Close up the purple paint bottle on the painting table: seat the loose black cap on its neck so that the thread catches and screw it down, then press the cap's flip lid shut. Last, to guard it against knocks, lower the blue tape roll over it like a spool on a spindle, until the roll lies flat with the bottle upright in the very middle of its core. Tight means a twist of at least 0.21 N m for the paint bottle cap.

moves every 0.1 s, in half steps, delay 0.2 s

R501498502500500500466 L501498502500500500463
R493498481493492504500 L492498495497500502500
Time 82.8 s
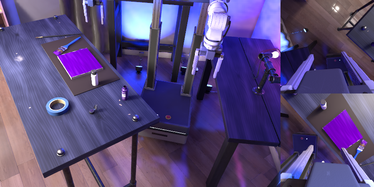C542 R444663573500600500403500522080e462600591 L574663460500600500403500522080e580600485

R480496449484478512500 L480498486489502505500
R468492412476464522500 L467496476481504507500
R456484386469454530500 L458494469476504510500
R453476372468448536500 L451490466473504509500
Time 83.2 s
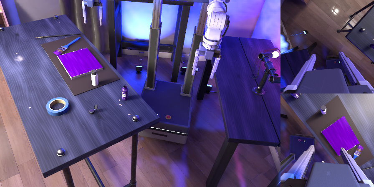C542 R442663567495600493401496513071e462600589 L572663458498600495403499523063e579600485

R454466371468448540500 L451486466473504509500
R456456370469448545500 L450482467471506510500
R460448372471448548500 L452480468471506510500
R465444374478448553500 L452476468471506510500
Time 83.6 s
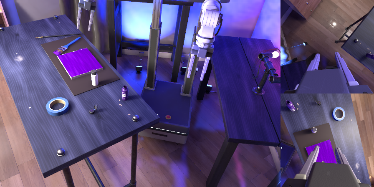C542 R432658542478592469406471482046e463600581 L562661452491597478404497526043e575600489

R470444373485448556500 L452472468471504510500
R477452374497444556500 L454470470471504510500
R485464371508440556500 L456466473470504509500
R496486374523438549500 L455464476470504509500
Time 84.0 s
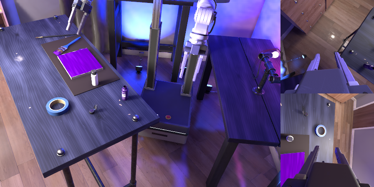C542 R425648517463577448433439458046e463600571 L552657446483590460405496530043e571600494

R508512383538436540500 L456460478470504509500
R522536398553436529500 L458458477470504509500
R535552415561436516500 L460456480470504509500
R550556432563436504500 L459454483470504509500
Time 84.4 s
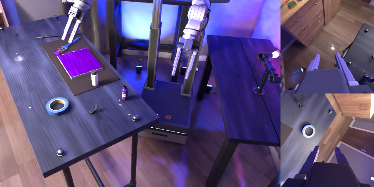C542 R424648492463576447479437425046e461600550 L543650441477580444406496534043e566600499

R560554445564436494500 L461450486470504509500
R571546455564434487500 L464448487470504509500
R577534458561434481500 L466446490469504507500
R571518466550442479500 L470452493474502507500
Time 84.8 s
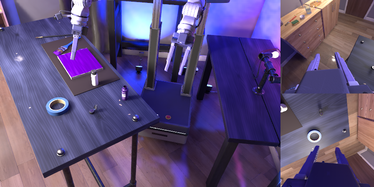C542 R433659479481594471518475405046e458600522 L535642437471566431407498537043e563600503

R554506477536458483500 L479462496482502504500
R531498490519476489500 L488476500489502502500
R515496498509490495500 L497486502494500501500
L499492503498500501500
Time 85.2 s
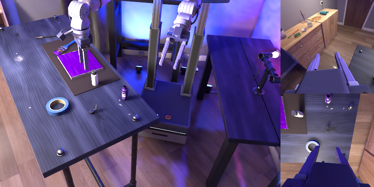C542 R446663472498600499550500413046e457600497 L529634435467553422408500539043e560600507

L502496503
hold
hold
hold
L502496503
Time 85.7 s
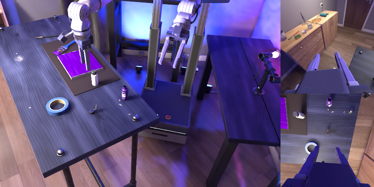C542 R446663472500600501552501414046e457600494 L529633435467552421408500539043e560600508

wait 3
R501498502 L502498503
R501504502e499508503 L502504503e500508500
R501516502e499518503 L501516502e500518500
R501528502e499530503 L501528502e500530500
R501538502e501540502 L501536502e500540500
R503546501e501544502 L501546502e500544500
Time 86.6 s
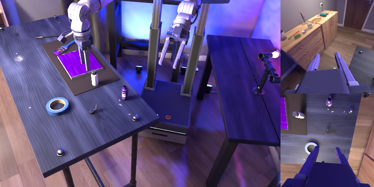C542 R446665472500600500552500414046e457602494 L529635436467552421408500539043e560602508

R503554501e501548502 L501554502e498548497
R501560502e499548503 L501558502e498548497
R501560502e499548503 L502556503e499548498
R502558503e499548503 L502550503e500548500
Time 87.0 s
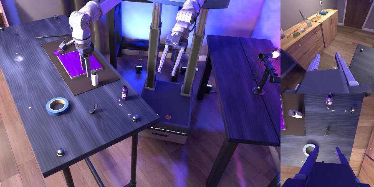C542 R446673472500600500552500414046e457610494 L529644436467553422408500539043e560610508

R502558503e499548503 L502550503e500548500
R502558503e499548503 L503552501e499548498
R501558502e498548501 L503552501e499548498
R501558502e498548501 L501550502e500548500
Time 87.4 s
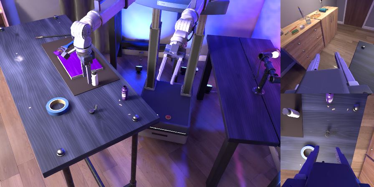C542 R446683472500600500552500414046e457620494 L529654436467553422408500539043e559620508

R501558502e498548501 L501550502e500548500
R501558502e498548501 L501550502e500548500
R501558502e500548500 L501550502e500548500
R501560502e501548502 L501552502e500548500
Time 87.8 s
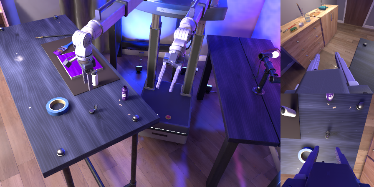C542 R446693472500600500552500414046e457630494 L529664436467554422408500539043e560630508

R501558502e501548502 L502550503e500548500
R501558502e501548502 L502552503e500548500
R501558502e501548502 L501552502e500548500
R501558502e499548503 L501550502e499548498
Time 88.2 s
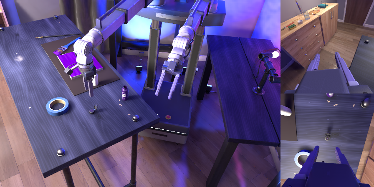C542 R446703472500600501552500414046e457640494 L529674436467554422408500539043e559640508

R501558502e501548502 L501550502e500548500
R501556502e501548502 L501550502e500548500
R501556502e501548502 L501548502e500548500
R503552501e501548502 L501544502e501548502
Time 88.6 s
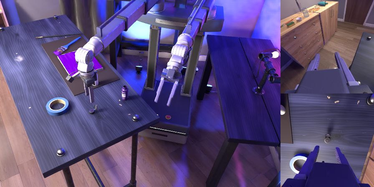C542 R446713472500600500552500414046e457650494 L529684436467553422408500539043e560650508

R503542501e501546502 L501536502e500546504
R501530502e499532503 L501526502e502532503
R501514502e499516503 L502512503e501516502
hold
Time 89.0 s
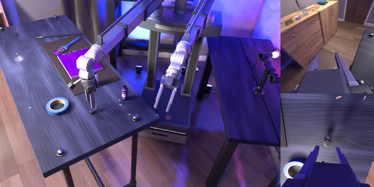C542 R446723472500600501552500414046e457660494 L529693436467552422408500539043e560660508

hold
hold
R501496502
hold
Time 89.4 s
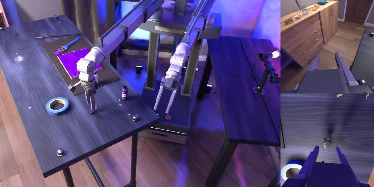C542 R446725472500600500552500414046e457662494 L529695436467552421408500539043e560662508

R501498502
R501506502e499508503 L501506502e500508500
R501522502e499524503 L501522502e500524500
R501540502e499540503 L501538502e499540498
R501548502e499548503 L501548502e499548498
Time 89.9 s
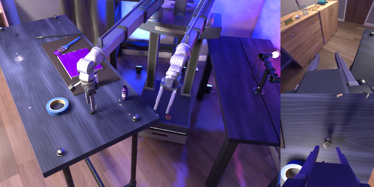C542 R446726472500600500552500414046e457663494 L529696436467552421408500539043e560663508

R501544502e499548503 L501544502e500548500
R501532502e499536503 L501532502e500536500
hold
hold
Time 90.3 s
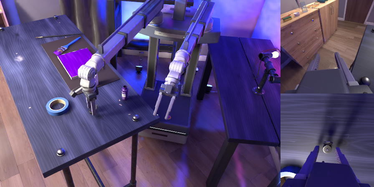C542 R446735472500600501552500414046e457672494 L529705436467552421408500539043e560672508

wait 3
R501498502500500500460
R501498502500500500460
R501498502498500501460
hold
hold
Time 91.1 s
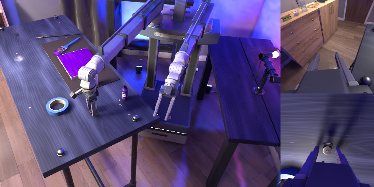C542 R446736472500600501552500414046e457674494 L529706436467552421408500539043e560674508

hold
hold
hold
R501498502500500500464
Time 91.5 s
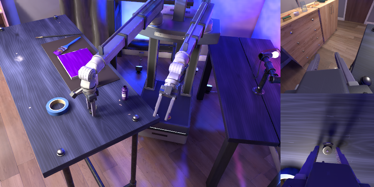C542 R446736472500600500552500414045e457674495 L529706436467552421408500539043e560674508

hold
hold
hold
hold
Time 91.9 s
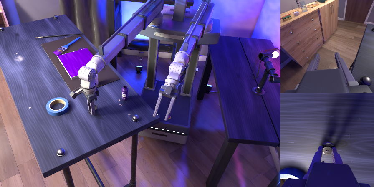C542 R446736472500600500552500414025e457674495 L529706436467552421408500539043e560674508

hold
R501496502 L501496502
R501488502e499492498 L501488502e500492500
R501474502e499476498 L501474502e500476500
R501456502e499462498 L501456502e500462500
R501442502e499454498 L501442502e501454502
R501432502e499450498 L501432502e501450506
R501434502e499450498 L501434502e502450503
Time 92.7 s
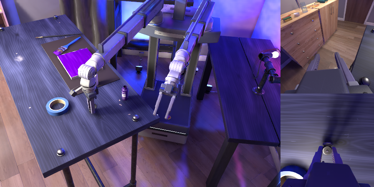C542 R446733472500600500552500414025e457670495 L529703436467552421408500539043e560670508

R501434502e499452498 L501440502e501452502
R501436502e499452498 L501444502e500452500
R501436502e499452498 L501444502e500452500
R501436502e499452498 L501442502e501452502
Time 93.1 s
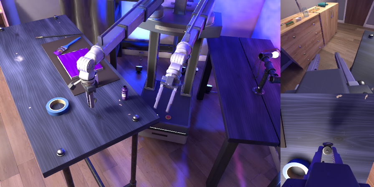C542 R446722472500600500552500414025e457660495 L529691436466550420408500539043e560660509

R501440502e499452498 L501446502e500452500
R503452501e499454498 L501458502e498454497
R503470501e499472498 L501476502e498472497
hold
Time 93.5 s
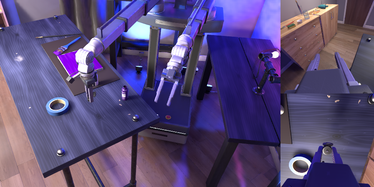C542 R446712472500600500552500414025e457650495 L529682436466551421408500539043e560650509

hold
hold
hold
R528496516500492500500
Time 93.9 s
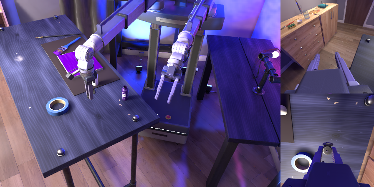C542 R447709472500600500552500414025e457646495 L529679436467552421408500539043e560646508

R557496533500482500500
R587496550500474500500
R600496561500470500500 L504496502
R604496568500468500500
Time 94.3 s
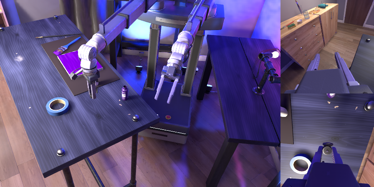C542 R451709474500600500556500417025e462646497 L529679436467552421408500539043e560646508

R605496572500466500500
R601498574502466499500
R597498575502468499500
R576498559501474497500
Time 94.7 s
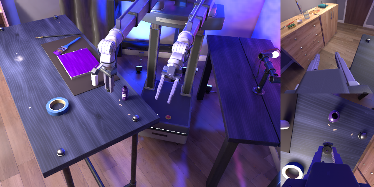C542 R472709486499600500573500431025e480646510 L529679436467552421408500539043e560646508

R550498544499482498500
R525498522500490500500
R510498508500496500500
hold
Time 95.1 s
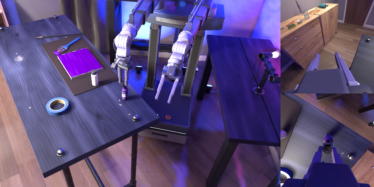C542 R487709498500600500584500446025e494646522 L529679436467552421408500539043e560646508

hold
hold
hold
hold
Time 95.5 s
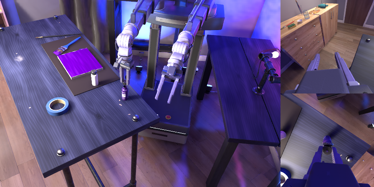C542 R488709499500600500585500447025e495646523 L529679436467552421408500539043e560646508

R502498503
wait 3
R498498501
hold
hold
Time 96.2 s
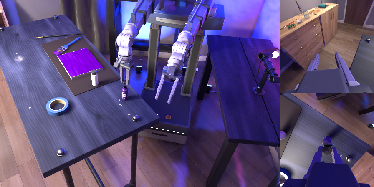C542 R489709499500600500585500447025e495646523 L529679436467552421408500539043e560646508

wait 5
R500500500 L501500502
R500502500 L501502502
R501504502 L501504502
R501504502 L501504502
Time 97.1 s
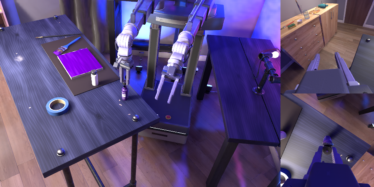C542 R488709499500600500585500447025e495646523 L529679436467552421408500539043e560646508

R501506502 L501504502
R501506502 L501506502
R501508502 L501506502
R501508502 L501508502
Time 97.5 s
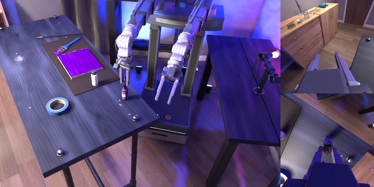C542 R488711499500600500585500447025e495648523 L529681436467552421408500539043e560648508

R501508502 L501508502
R501508502 L500508500
R501508502 L498508501
R500508500 L499508503
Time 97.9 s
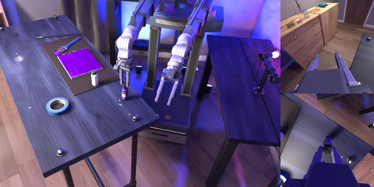C542 R488713499500600500585500447025e495650523 L529683436467552421408500539043e560650508

R500508500 L501508502
R501508502 L501506502
R501506502 L501506502
R501504502 L501504502
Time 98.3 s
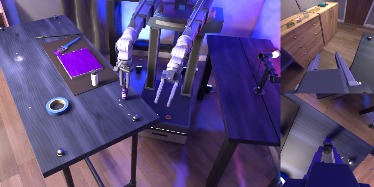C542 R488715499500600500585500447025e495652523 L529685436467552421408500539043e560652508

R501504502 L501502502
L501502502
R501502502
hold
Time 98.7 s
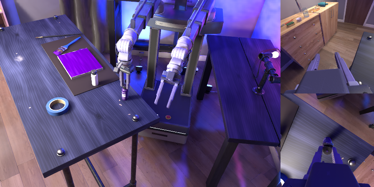C542 R488716499500600500585500447025e495653523 L529686436467552421408500539043e560653508

hold
hold
R500500500
R500502500 L501500502
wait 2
L499502498
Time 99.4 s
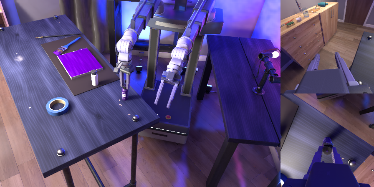C542 R488716499500600500585500447025e495654523 L529686436467552421408500539043e560654508

hold
hold
R500502500500546500500
R500502500502592499500
R500502500502620499500
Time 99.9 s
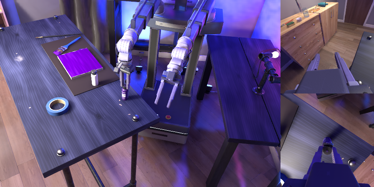C542 R488716499500600500584500446025e495654523 L529686436467552421408500539043e560654508

R500502500502622499500
R500502500500622500500
R500502500500624500500
R500500500502624499500
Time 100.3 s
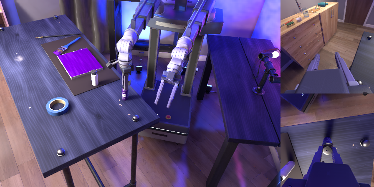C542 R488716499500600500522500402025e495654523 L529686436467552421408500539043e560654508

R500500500502622499500
R500500500502624499500
R500500500500622500500
R500500500500624500500
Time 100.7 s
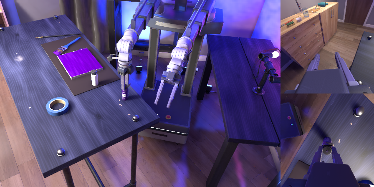C542 R488717499500600500443500418025e495654523 L529687436467552421408500539043e560654508

R500500500500622500500
R500500500500622500500
R500500500500614500500
R498500501500578500500
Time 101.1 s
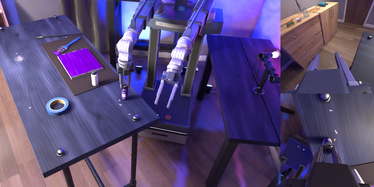C542 R488717499500600500401500486025e495654523 L529687436467552421408500539043e560654508

hold
R500500500500508500500
R500500500500502500500
hold
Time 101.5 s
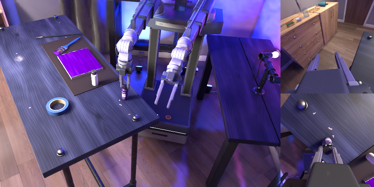C542 R488717499500600500405500530025e495654523 L529687436467552421408500539043e560654508

hold
L500500500
R500502500
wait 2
R500502500500546500500
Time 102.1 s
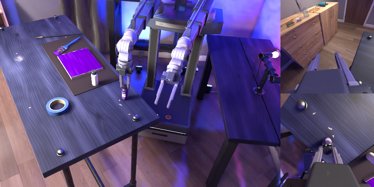C542 R488717499500600500405500530025e495654523 L529687436467552421408500539043e560654508

R500502500500592500500
R500502500500620500500
R500502500500622500500
R500502500500624500500
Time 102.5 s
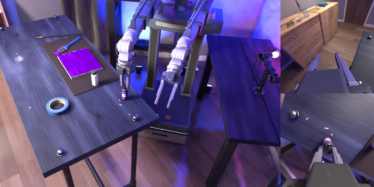C542 R488717499500600500423500564025e495654523 L529687436467552421408500539043e560654508

R500502500500624500500
R500500500500622500500
R500500500500622500500
R498500501500624500500 L500500500
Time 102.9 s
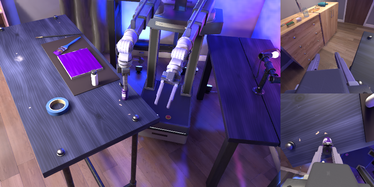C542 R488717499500600500495500600025e495654523 L529687436467552421408500539043e560654508

R498500501500624500500
R500500500500624500500
R500500500500622500500
R500500500500624500500
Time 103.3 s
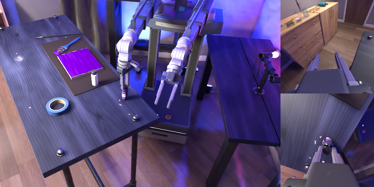C542 R488717499500600500570500571025e495654523 L529687436467552421408500539043e560654508

R500500500500616500540
R500500500500578500540
R500500500500534500540
R500500500500508500540
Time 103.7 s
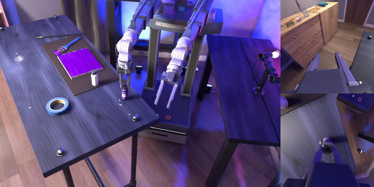C542 R488717499500600500600500501025e495654523 L529687436467552421408500539043e560654508

R500498500500502500540
R501498502500500500533
hold
hold
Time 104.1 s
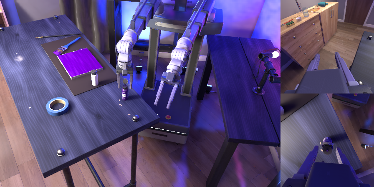C542 R488717499500600500600500493055e495654523 L529687436467552421408500539043e560654508

hold
hold
R501498502500494500500
R501498502500456500500
R501498502500416500500
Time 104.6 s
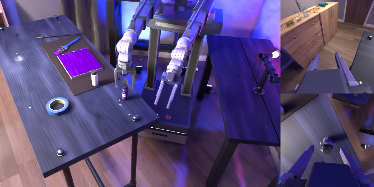C542 R488717499500600500600500494074e495654523 L529687436467552421408500539043e560654508

R501498502500392500500
R501498502500386500500
R501498502500386500500
R500498500500384500500
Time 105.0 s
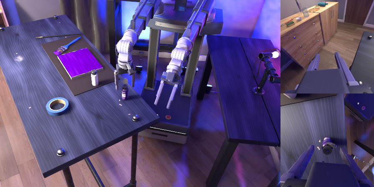C542 R488717499500600500592500539074e495654523 L529687436467552421408500539043e560654508

R500498500500384500500
R499498503500386500500
R499498503500386500500
R501498502500384500500
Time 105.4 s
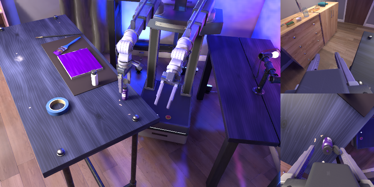C542 R488717499500600500538500593074e495654523 L529687436467552421408500539043e560654508

R500498500500384500500
R501498502500386500500
R501498502500386500500
R501498502500384500500
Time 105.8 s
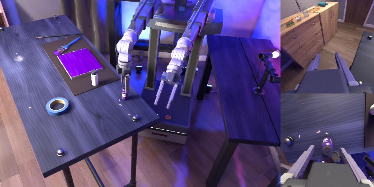C542 R488717499500600500461500592074e495654523 L529687436467552421408500539043e560654508

R501498502500386500500
R501498502500384500500
R501498502500384500500
R500498500500384500500
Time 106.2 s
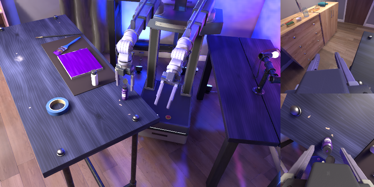C542 R488717499500600500408500539074e495654523 L529687436467552421408500539043e560654508

R500498500500386500500
R501498502500386500500
R501498502500386500500
R501498502500386500500
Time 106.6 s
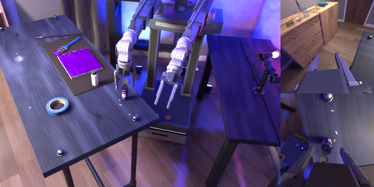C542 R488717499500600500408500462074e495654523 L529687436467552421408500539043e560654508

R501498502500386500500
R501498502500386500500
R501498502500386500500
R500498500500386500500
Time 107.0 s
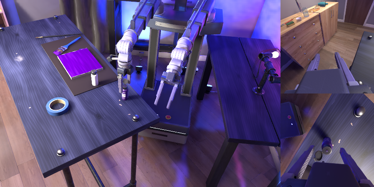C542 R488717499500600500462500408074e495654523 L529687436467552421408500539043e560654508

R500498500498384501500
R501498502498386501500
R501498502500386500500
R501498502500392500500
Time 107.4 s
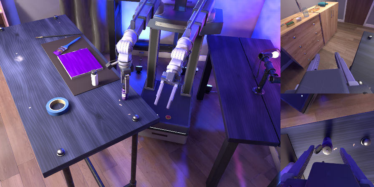C542 R488717499500600500538500407074e495654523 L529687436467552421408500539043e560654508

R501498502500428500500
R501498502500468500500
hold
R501498502500500500460
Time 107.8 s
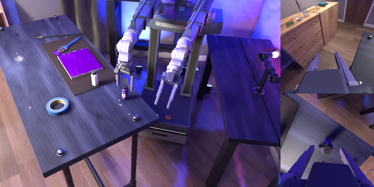C542 R488717499500600500588500452074e495654523 L529687436467552421408500539043e560654508

R501498502500502500460
R501498502500500500460
hold
hold
R500498500500500500460
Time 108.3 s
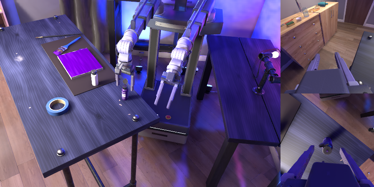C542 R488717499500600500589500455071e495654523 L529687436467552421408500539043e560654508

R500498500500500500460
R499498503500500500460
R499498503500500500461
hold
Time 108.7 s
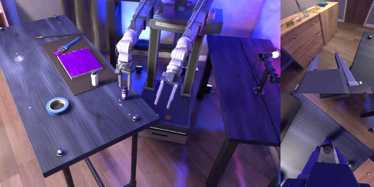C542 R488717499500600500589500455035e495654523 L529687436467552421408500539043e560654508

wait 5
R501500502 L501498502
L501500502
hold
hold
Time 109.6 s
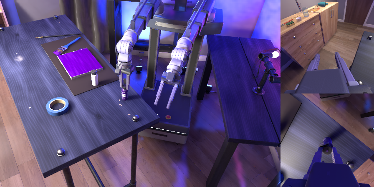C542 R488717499500600500589500455025e495654523 L529687436467552421408500539043e560654508

hold
R500500500499544498500
R500500500499588498500
R500500500500614500500
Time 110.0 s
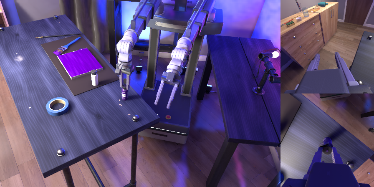C542 R488717499500600500588500453025e495655523 L529687436467552421408500539043e560655508

R500500500500618500500
R500500500500618500500
R500500500500616500500
R500500500500616500500
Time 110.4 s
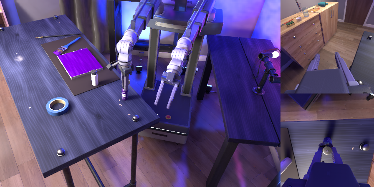C542 R488717499500600500533500406025e495655523 L529687436467552421408500539043e560655508

R500500500500618500500
R500500500498618501500
R500500500498610501500 L500498500
R500498500500574500500
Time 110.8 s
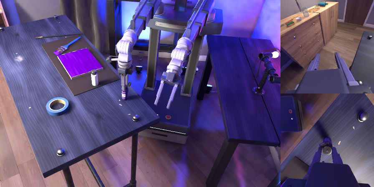C542 R488717499500600500456501410025e495655523 L529687436467552421408500539043e560655508

R502500499500534500500
hold
hold
hold
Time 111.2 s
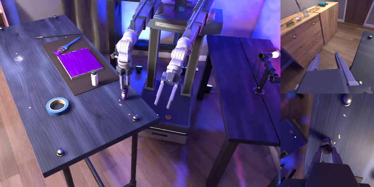C542 R488717499500600501423501436025e495655523 L529687436467552421408500539043e560655508

R500498500500500500500
hold
hold
hold
R500498500500500500531
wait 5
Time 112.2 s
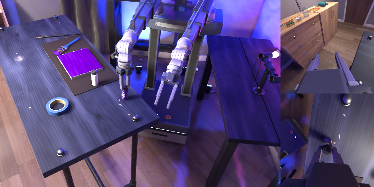C542 R488717499500600501423501436033e495655523 L529688436467552421408500539043e560655508

hold
hold
R501498502497502499500 L495504508503506498500
R503496501490506495500 L481524523512520488500
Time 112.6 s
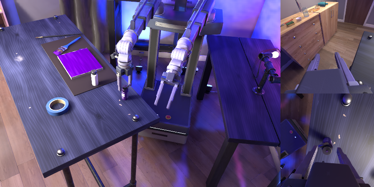C542 R488717499500600501423501436056e495655523 L529688436467552421408500539043e560655508

R503496501483510492500 L466544544519540481500
R501494502478514487500 L449554566525558476500
R501490502476514484500 L442554585526572477500
R503486501475512482500 L439542596523580484500
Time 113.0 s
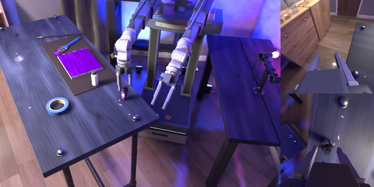C542 R488717499504600493420499440056e494655526 L525694441459562433417504555043e560655507

R503482501472510482500 L443526603521584492500
R504478500472506482500 L447506605515584502500
R502474499471504483500 L449490608513584511500
R502468499471502483500 L453472611510582520500
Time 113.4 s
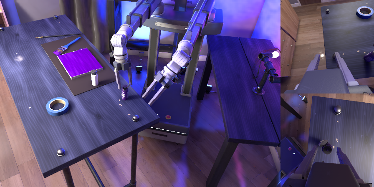C542 R489715499514596475416499447056e489655537 L513701460440574471457500590043e560655503

R502464499470500481504 L456454609505580527500
R503460498470500481500 L458436605501578537500
R503456498470502481500 L450428598499568540500
R504452495471504480500 L432436588498550536500
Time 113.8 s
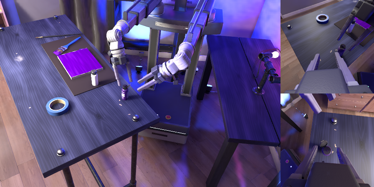C542 R489709498525586456415498448056e484655547 L504695482425565512511494599043e560655498

R504452495474504481500 L420450577499534526500
R504460495479504485500 L429472553501516513500
R504472495487502489500 L450488530
L478494514501500502500
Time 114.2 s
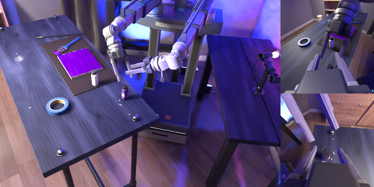C542 R490701497534573441413499450060e480655556 L491685498420548537542500591043e553655498

hold
hold
hold
hold
R501502502 L500504500
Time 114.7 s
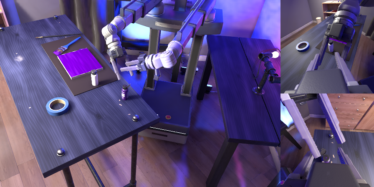C542 R490698497536569438413500450060e479655558 L487684501420547537543500590043e547655500

R501514502e501518502 L500516500e499518498
R501530502e501534502 L501532502e499534498
R501546502e502544499 L501546502e500544500
R501556502e502548496 L501556502e497548499
R500560500e504550495 L501560502e496550500
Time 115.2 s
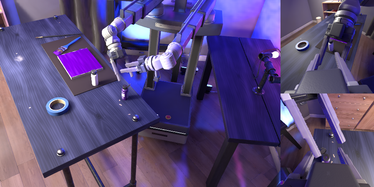C542 R490701497536569437413500450060e479658558 L486687501420547537543500591043e547658500

R500556500e502548496 L501556502e497548499
R501554502e502548499 L503554501e499548498
R503554501e503548501 L503552501e499548498
R503552501e503548501 L503552501e499548498
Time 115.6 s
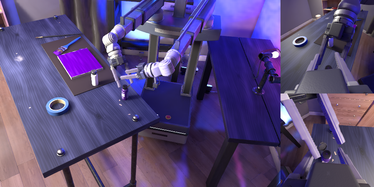C542 R490712497535571439413500450060e479668557 L486698501421549537542500591043e547668500

R501552502e503548501 L500552500e499548498
R501552502e501548502 L500552500e499548498
R501550502e501548502 L501548502e499548498
R500540500e499548505 L501540502e503548498
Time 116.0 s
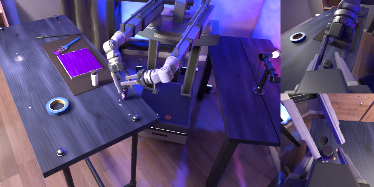C542 R490722497535571439413500450060e480678557 L487708501421549537542500591043e547678500

R501526502e499534505 L501526502e503534498
hold
hold
hold
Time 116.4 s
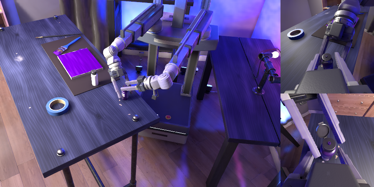C542 R490731497536569438413500450060e479687558 L486717501420547537542500591043e547687500

hold
R500498500500500500460 L503498501500500500460
R500498500500500500460 L503498501500500500460
R500496500500500500460 L501498502500500500460
hold
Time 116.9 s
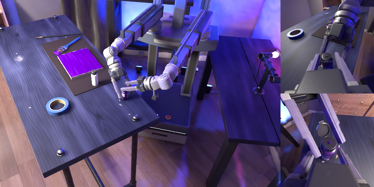C542 R490731497536569438413500450060e479687558 L486717501420547537543500591043e547687500

R501498502500500500460 L500498500500500500461
R501498502500500500460
hold
hold
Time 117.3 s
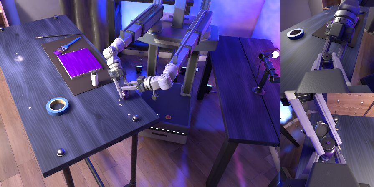C542 R490731497536569438413500450035e479687558 L486717501420547537542500591026e547687500

hold
L503498501500506500500
L504496502500516500500
L504498502500522500500
L504498502500522500500
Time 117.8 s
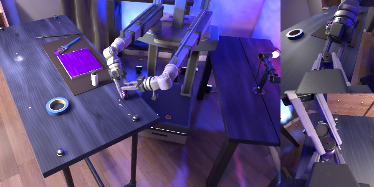C542 R490731497536569437413500451033e479687558 L486717501421547539545500589025e547687499

L502496503500522500500
L504496502500522500500
L504496502500524500500
L504496502500522500500
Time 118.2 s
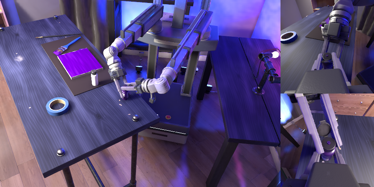C542 R490731497536569437413500451033e479687558 L487717501428547551557500582025e543687493

L503496501500516500500
hold
hold
L503496501498502501518
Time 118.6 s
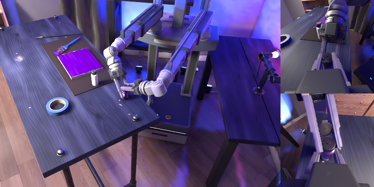C542 R490731497535569437413501451033e480687558 L487717501434547559566500575025e539687487

hold
L503496501500502500500
hold
hold
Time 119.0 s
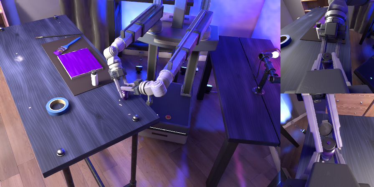C542 R490731497535569437413500451033e480687558 L487717501434547558566500575025e539687487

hold
hold
L507494496501500502500
L516488488502500503500
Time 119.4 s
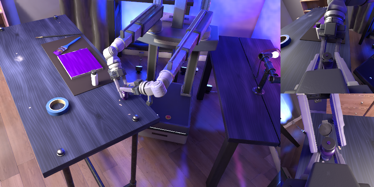C542 R490731497536569438413500450033e479687558 L487717501434547559567500574043e539687487

L527482479504500507500
L533478473507500508500
L534474472508500509500
L534474472508500509500
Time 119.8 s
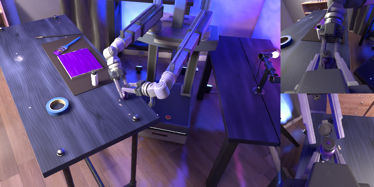C542 R490731497536569438413500450033e479687558 L490715498433544560567500574043e542687484

L529478478507500508500
L519482486506502506500
L512488493
L505494497501500502500
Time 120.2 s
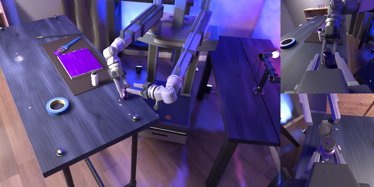C542 R490731497536569438413500450033e479687558 L496711493431537562567500574043e548687478

hold
L501498502500500500460
L501498502500500500460
L501498502500500500460
hold
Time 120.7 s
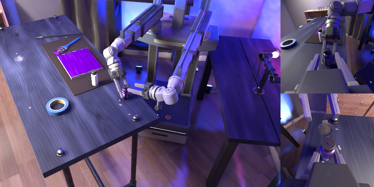C542 R490731497536569438413500450033e479687558 L497710492431536563567500574043e550687476

L501498502500500500460
L501498502500500500467
hold
hold
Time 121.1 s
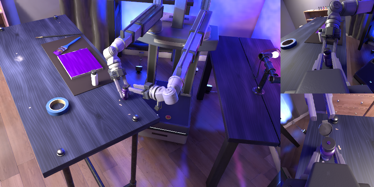C542 R490731497536569438413500450033e479687558 L497710492431536563567500574019e550687476

hold
hold
hold
L494496509
L484496517
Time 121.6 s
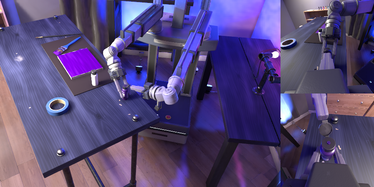C542 R490731497536569438413500450033e479687558 L497710492431536563567500574000e550687476

L477496523
L477496523
L477496521
L479496520
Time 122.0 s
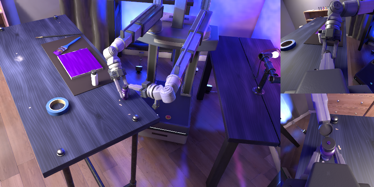C542 R490731497536569438413500450033e479687558 L494710495431536563567500574000e547687478

L481498519
L483498518
L486500516
L488502512497500499500
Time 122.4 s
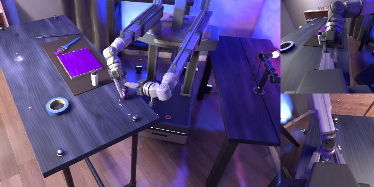C542 R490731497536569438413500450033e479687558 L490710499431536563567500574000e544687482

L494504509496500498500
L496506505
L499504503498500497500
L501504502
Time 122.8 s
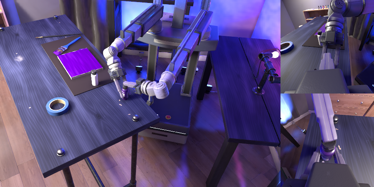C542 R490731497536569438413500450033e479687558 L488711501431537562567500574000e541687484

hold
hold
L503490498502500503500
R501496502498500501521 L507480496506500506500
L507480496506500506500
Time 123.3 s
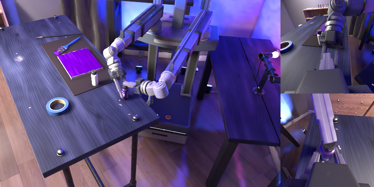C542 R490731497536569438413500450033e479687558 L487711501432538562567500574000e541687485

L504490500502500503500
hold
hold
hold
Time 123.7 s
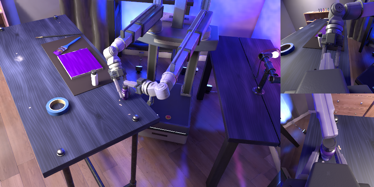C542 R490731497536569437413500450044e479687558 L488709500430534563567500574000e542687483

R499496503 L503496498500500500530
R487486522495500496500 L515496486
R470474539489502493490 L532494471501500502500
R445466540483512492500 L547492458
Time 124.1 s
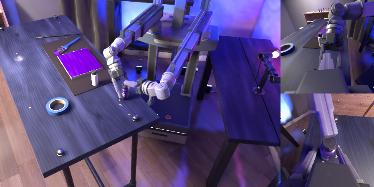C542 R490730497536569437413500450054e479687559 L489709500430534563567500574000e542687483

R430466519481524493500 L558494449501498502529
R424476467488540496500 L557502440499490498500
R429488417494550501500 L553510433499484494500
R435490385495556503500 L545516428498478492500
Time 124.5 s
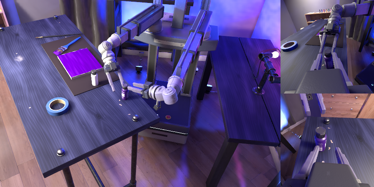C542 R478725503532560426408500460044e473687569 L498708490429533563566500575034e549687476

R439484380492558502500 L541516426495474491500
R438478383489562502500 L540516424495470491500
R432476389488566500500 L539514422496468493500
R423480409489568497500 L539510425497468495500
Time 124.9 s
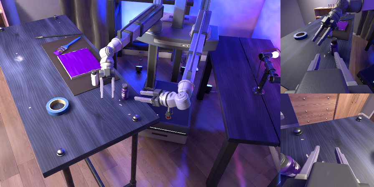C542 R465723482501557418400498497044e475687557 L506711476422538550554499584040e561687469

R412486429492568495500 L535506430496468498500
R396494456498568497500 L537500430497468499500
R379504482502570496500 L540496427498468501500
R366506507503572498500 L543492425499466503500
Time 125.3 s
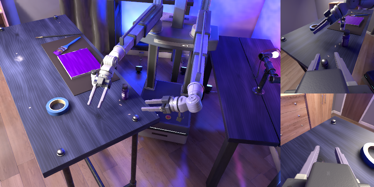C542 R448720465466553422409501541044e479687539 L513713461415542531534500594040e571687466

R363500520503572501500 L545488424499466505500
R363498525504568502500 L547484427500466507500
R368500522504562500500 L550478428501466509500
R395512512506546494500 L544478441501472509500
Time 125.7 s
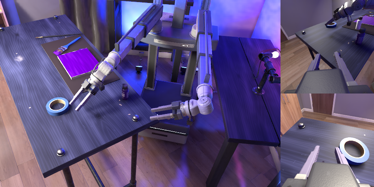C542 R423722466436555447437501578044e474687524 L521712445409540511512501599040e581687463

R434524503508524486500 L534482456500480507500
R471524499508508486500 L519486477499488505500
R490512499
hold
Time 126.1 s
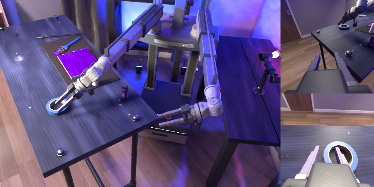C542 R404726468428561467459500591044e462687512 L529709434406535496496500600040e590687462

hold
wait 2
R501502502 L501502502
R501516502e500518500 L501516502e500518500
R501532502e498534501 L501532502e500534500
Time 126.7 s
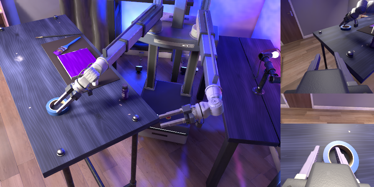C542 R404727467429563468459500591044e459687510 L529709433406534494494500600040e591687462

R501538502e498540501 L501538502e500540500
R501530502e498532501 L501530502e500532500
hold
hold
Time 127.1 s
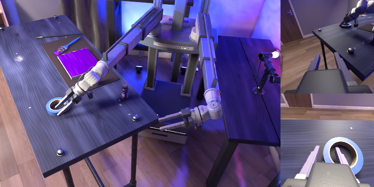C542 R404733467429563468459500591044e459693510 L529715433406534494494500600040e591693462

hold
hold
R501498502500500500460
R501498502500500500460
R501496502500500500460
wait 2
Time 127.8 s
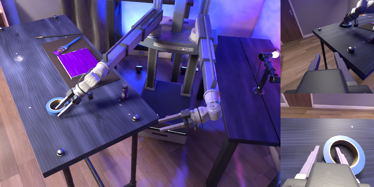C542 R404734467429563468459500591044e459695510 L529716433406534494494500600040e591695462

hold
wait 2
R499496503500500500465
hold
hold
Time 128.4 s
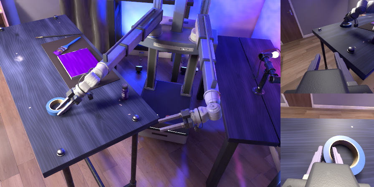C542 R404734467429563468459500591022e459695510 L529716433406534494494500600040e591695462

hold
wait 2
R501496502
R501488502e500490500 L501488502e500490500
R501474502e500476500 L501474502e500476500
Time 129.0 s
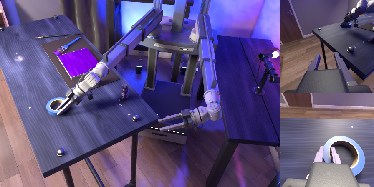C542 R404734467429563468459500591019e459695510 L529716433406534494494500600040e591695462

R501456502e501462502 L501456502e500462500
R501442502e504454502 L501442502e502454499
R501434502e505450504 L501434502e503450501
R501434502e505450504 L501438502e503450501
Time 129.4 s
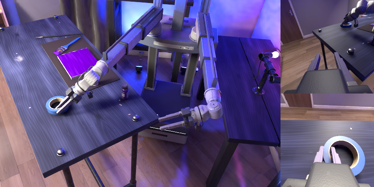C542 R404730467429563468459500591019e459691510 L529712433406534494494500600040e591691462

R502438503e504452502 L502442503e500452500
R501440502e503452501 L500442504e500452500
R501442502e501452502 L499444503e500452500
R501442502e501452502 L501442502e500452500
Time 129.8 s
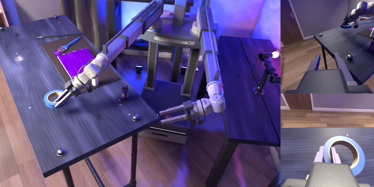C542 R404719468428561468459500591019e460680510 L529701433406533494494500600040e592680462

R501446502e500452500 L501446502e499452498
R501454502e496452498 L501456502e497452499
R501470502e496468498 L501472502e497468499
hold
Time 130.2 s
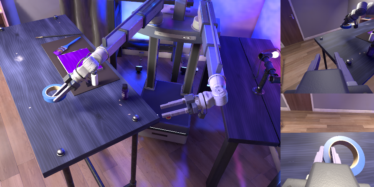C542 R404709467428562468459500591019e460670510 L529691433406533494494500600040e592670462

hold
hold
hold
R507496503500498500500
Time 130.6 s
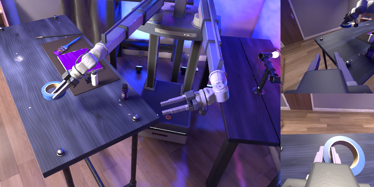C542 R404706467429563468459500591019e459666510 L529688433406534494494500600040e591666462

R532500506502492499500
R564504513502486496500
R595508517504478495500
R611508521506474494500
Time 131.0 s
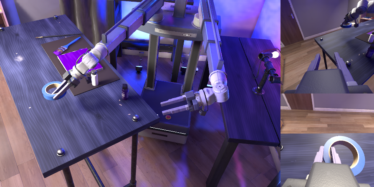C542 R406707468430563467457500590019e461667511 L529688433406534494494500600040e591667462

R621508525506470494500
R623508526503470493500
R621506529501470495500
R619502531502468496500
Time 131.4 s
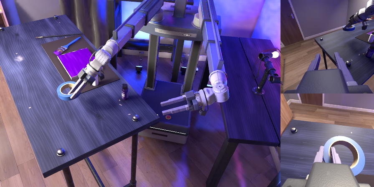C542 R426709471438567458443499582019e475667520 L529688433406534494494500600040e591667462

R620500535501468497500
R621498537501468497500
R617496539499468498500
R617494542498466501500
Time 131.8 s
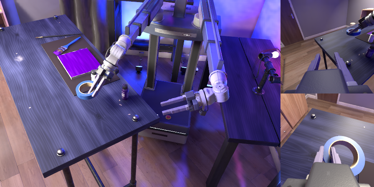C542 R450710476451569447427500568019e490667533 L529688433406534494494500600040e591667462

R616490544496466500500
R615488547494466501500
R614484552492466502500
R607484552493468504500
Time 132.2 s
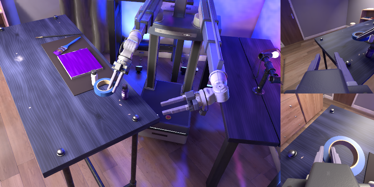C542 R474709483464568436413500550019e503667548 L529688433406534494494500600040e591667462

R585486544493474504500
R556488531495482503500
R528492516
hold
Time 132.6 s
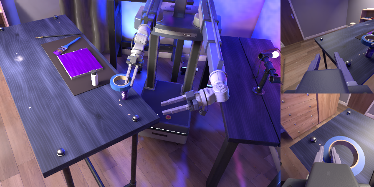C542 R495707492476564427405500531019e514667563 L529688433406534494494500600040e591667462

hold
hold
hold
hold
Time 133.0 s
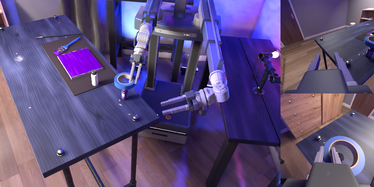C542 R498706494479563425404500527019e516667566 L529688433406534494494500600040e591667462

R500498500
hold
hold
R500496500
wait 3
R501500502 L499502503
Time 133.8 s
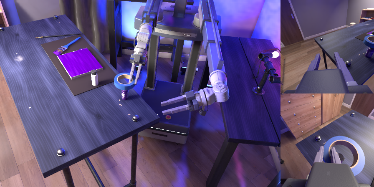C542 R498706494479563425404500527019e516667565 L529688433406534494494500600040e591667462

R501512502e498514501 L499512503e500514500
R499528503e498530501 L499526503e500530500
R499544503e497542499 L501542502e499542498
R500554500e498548497 L501556502e499548498
R500558500e497550495 L501558502e497550499
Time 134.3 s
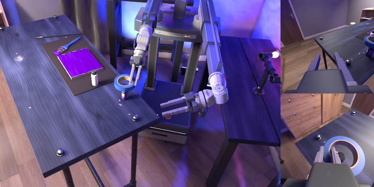C542 R498710494479563425404500527019e516669565 L529692434406534494494500600040e591669462

R501556502e498550497 L500556500e497550499
R499554503e499548498 L500554500e499548498
R499552503e498548501 L501552502e499548498
R501550502e497548499 L499550503e500548500
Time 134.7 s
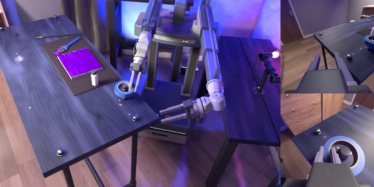C542 R498721494479564426404500527019e516679565 L529703433407536494494500600040e591679462

R501550502e500548500 L499550503e500548500
R501546502e499548503 L501544502e500548500
R500534500e500544504 L501534502e502544499
hold
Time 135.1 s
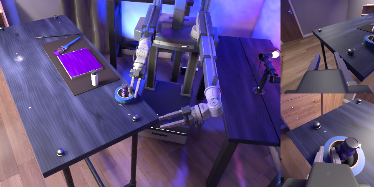C542 R498731494479564426404500527019e516689565 L529713434407536494494500600040e591689462

R499502503
hold
hold
hold
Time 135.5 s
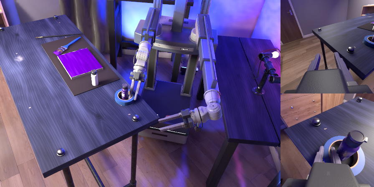C542 R498734494479563425404500527019e516695565 L529716434406534494494501600040e591695462

R501498502500500500510
R500498500500500500506
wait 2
R501496502
R501484502492500502500
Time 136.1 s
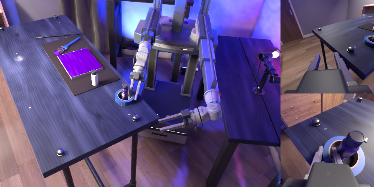C542 R498734494479563425404500527028e516695565 L529716434406534494494500600040e591695462

R502466503482500504500
R507450508474502507500
R514442512470506509520
R526450519476514507500
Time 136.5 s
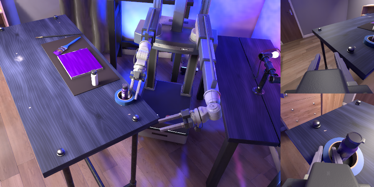C542 R498732494478559422404500527025e516695567 L529716433406534494494500600040e591695462

R537466527485520507500
R543478532491524505500
R544482534493526504500
R542482535493528504500
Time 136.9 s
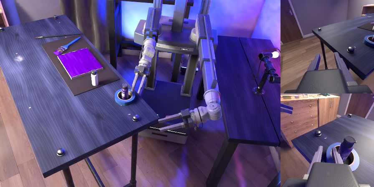C542 R503723497469545416406499535031e525695574 L529716434406534494494500600040e591695462

R542480535490528503500
R545478536490528503500
R545474536489528505500
R537476529490522506500
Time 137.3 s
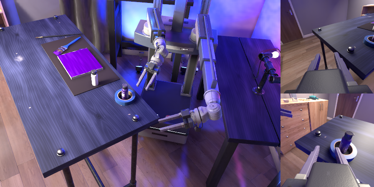C542 R512720504453540422414499551045e539695578 L529716434406534494494500600040e591695462

R525482522493516504500
R512490512
hold
hold
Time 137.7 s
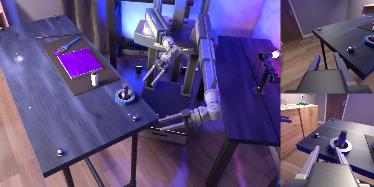C542 R519716509440534428423500564045e551695579 L530716434406534494494500600040e591695462

hold
hold
hold
hold
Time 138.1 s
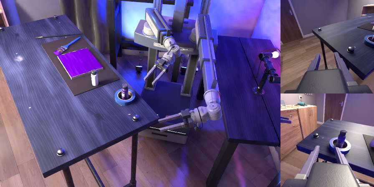C542 R520715510439533428424500565045e552695579 L529716434406534494494500600040e591695462

hold
hold
hold
hold
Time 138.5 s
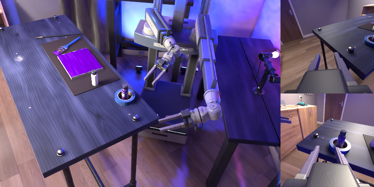C542 R520715510439533428424500565045e552695579 L530716434406534494494500600040e591695462

done
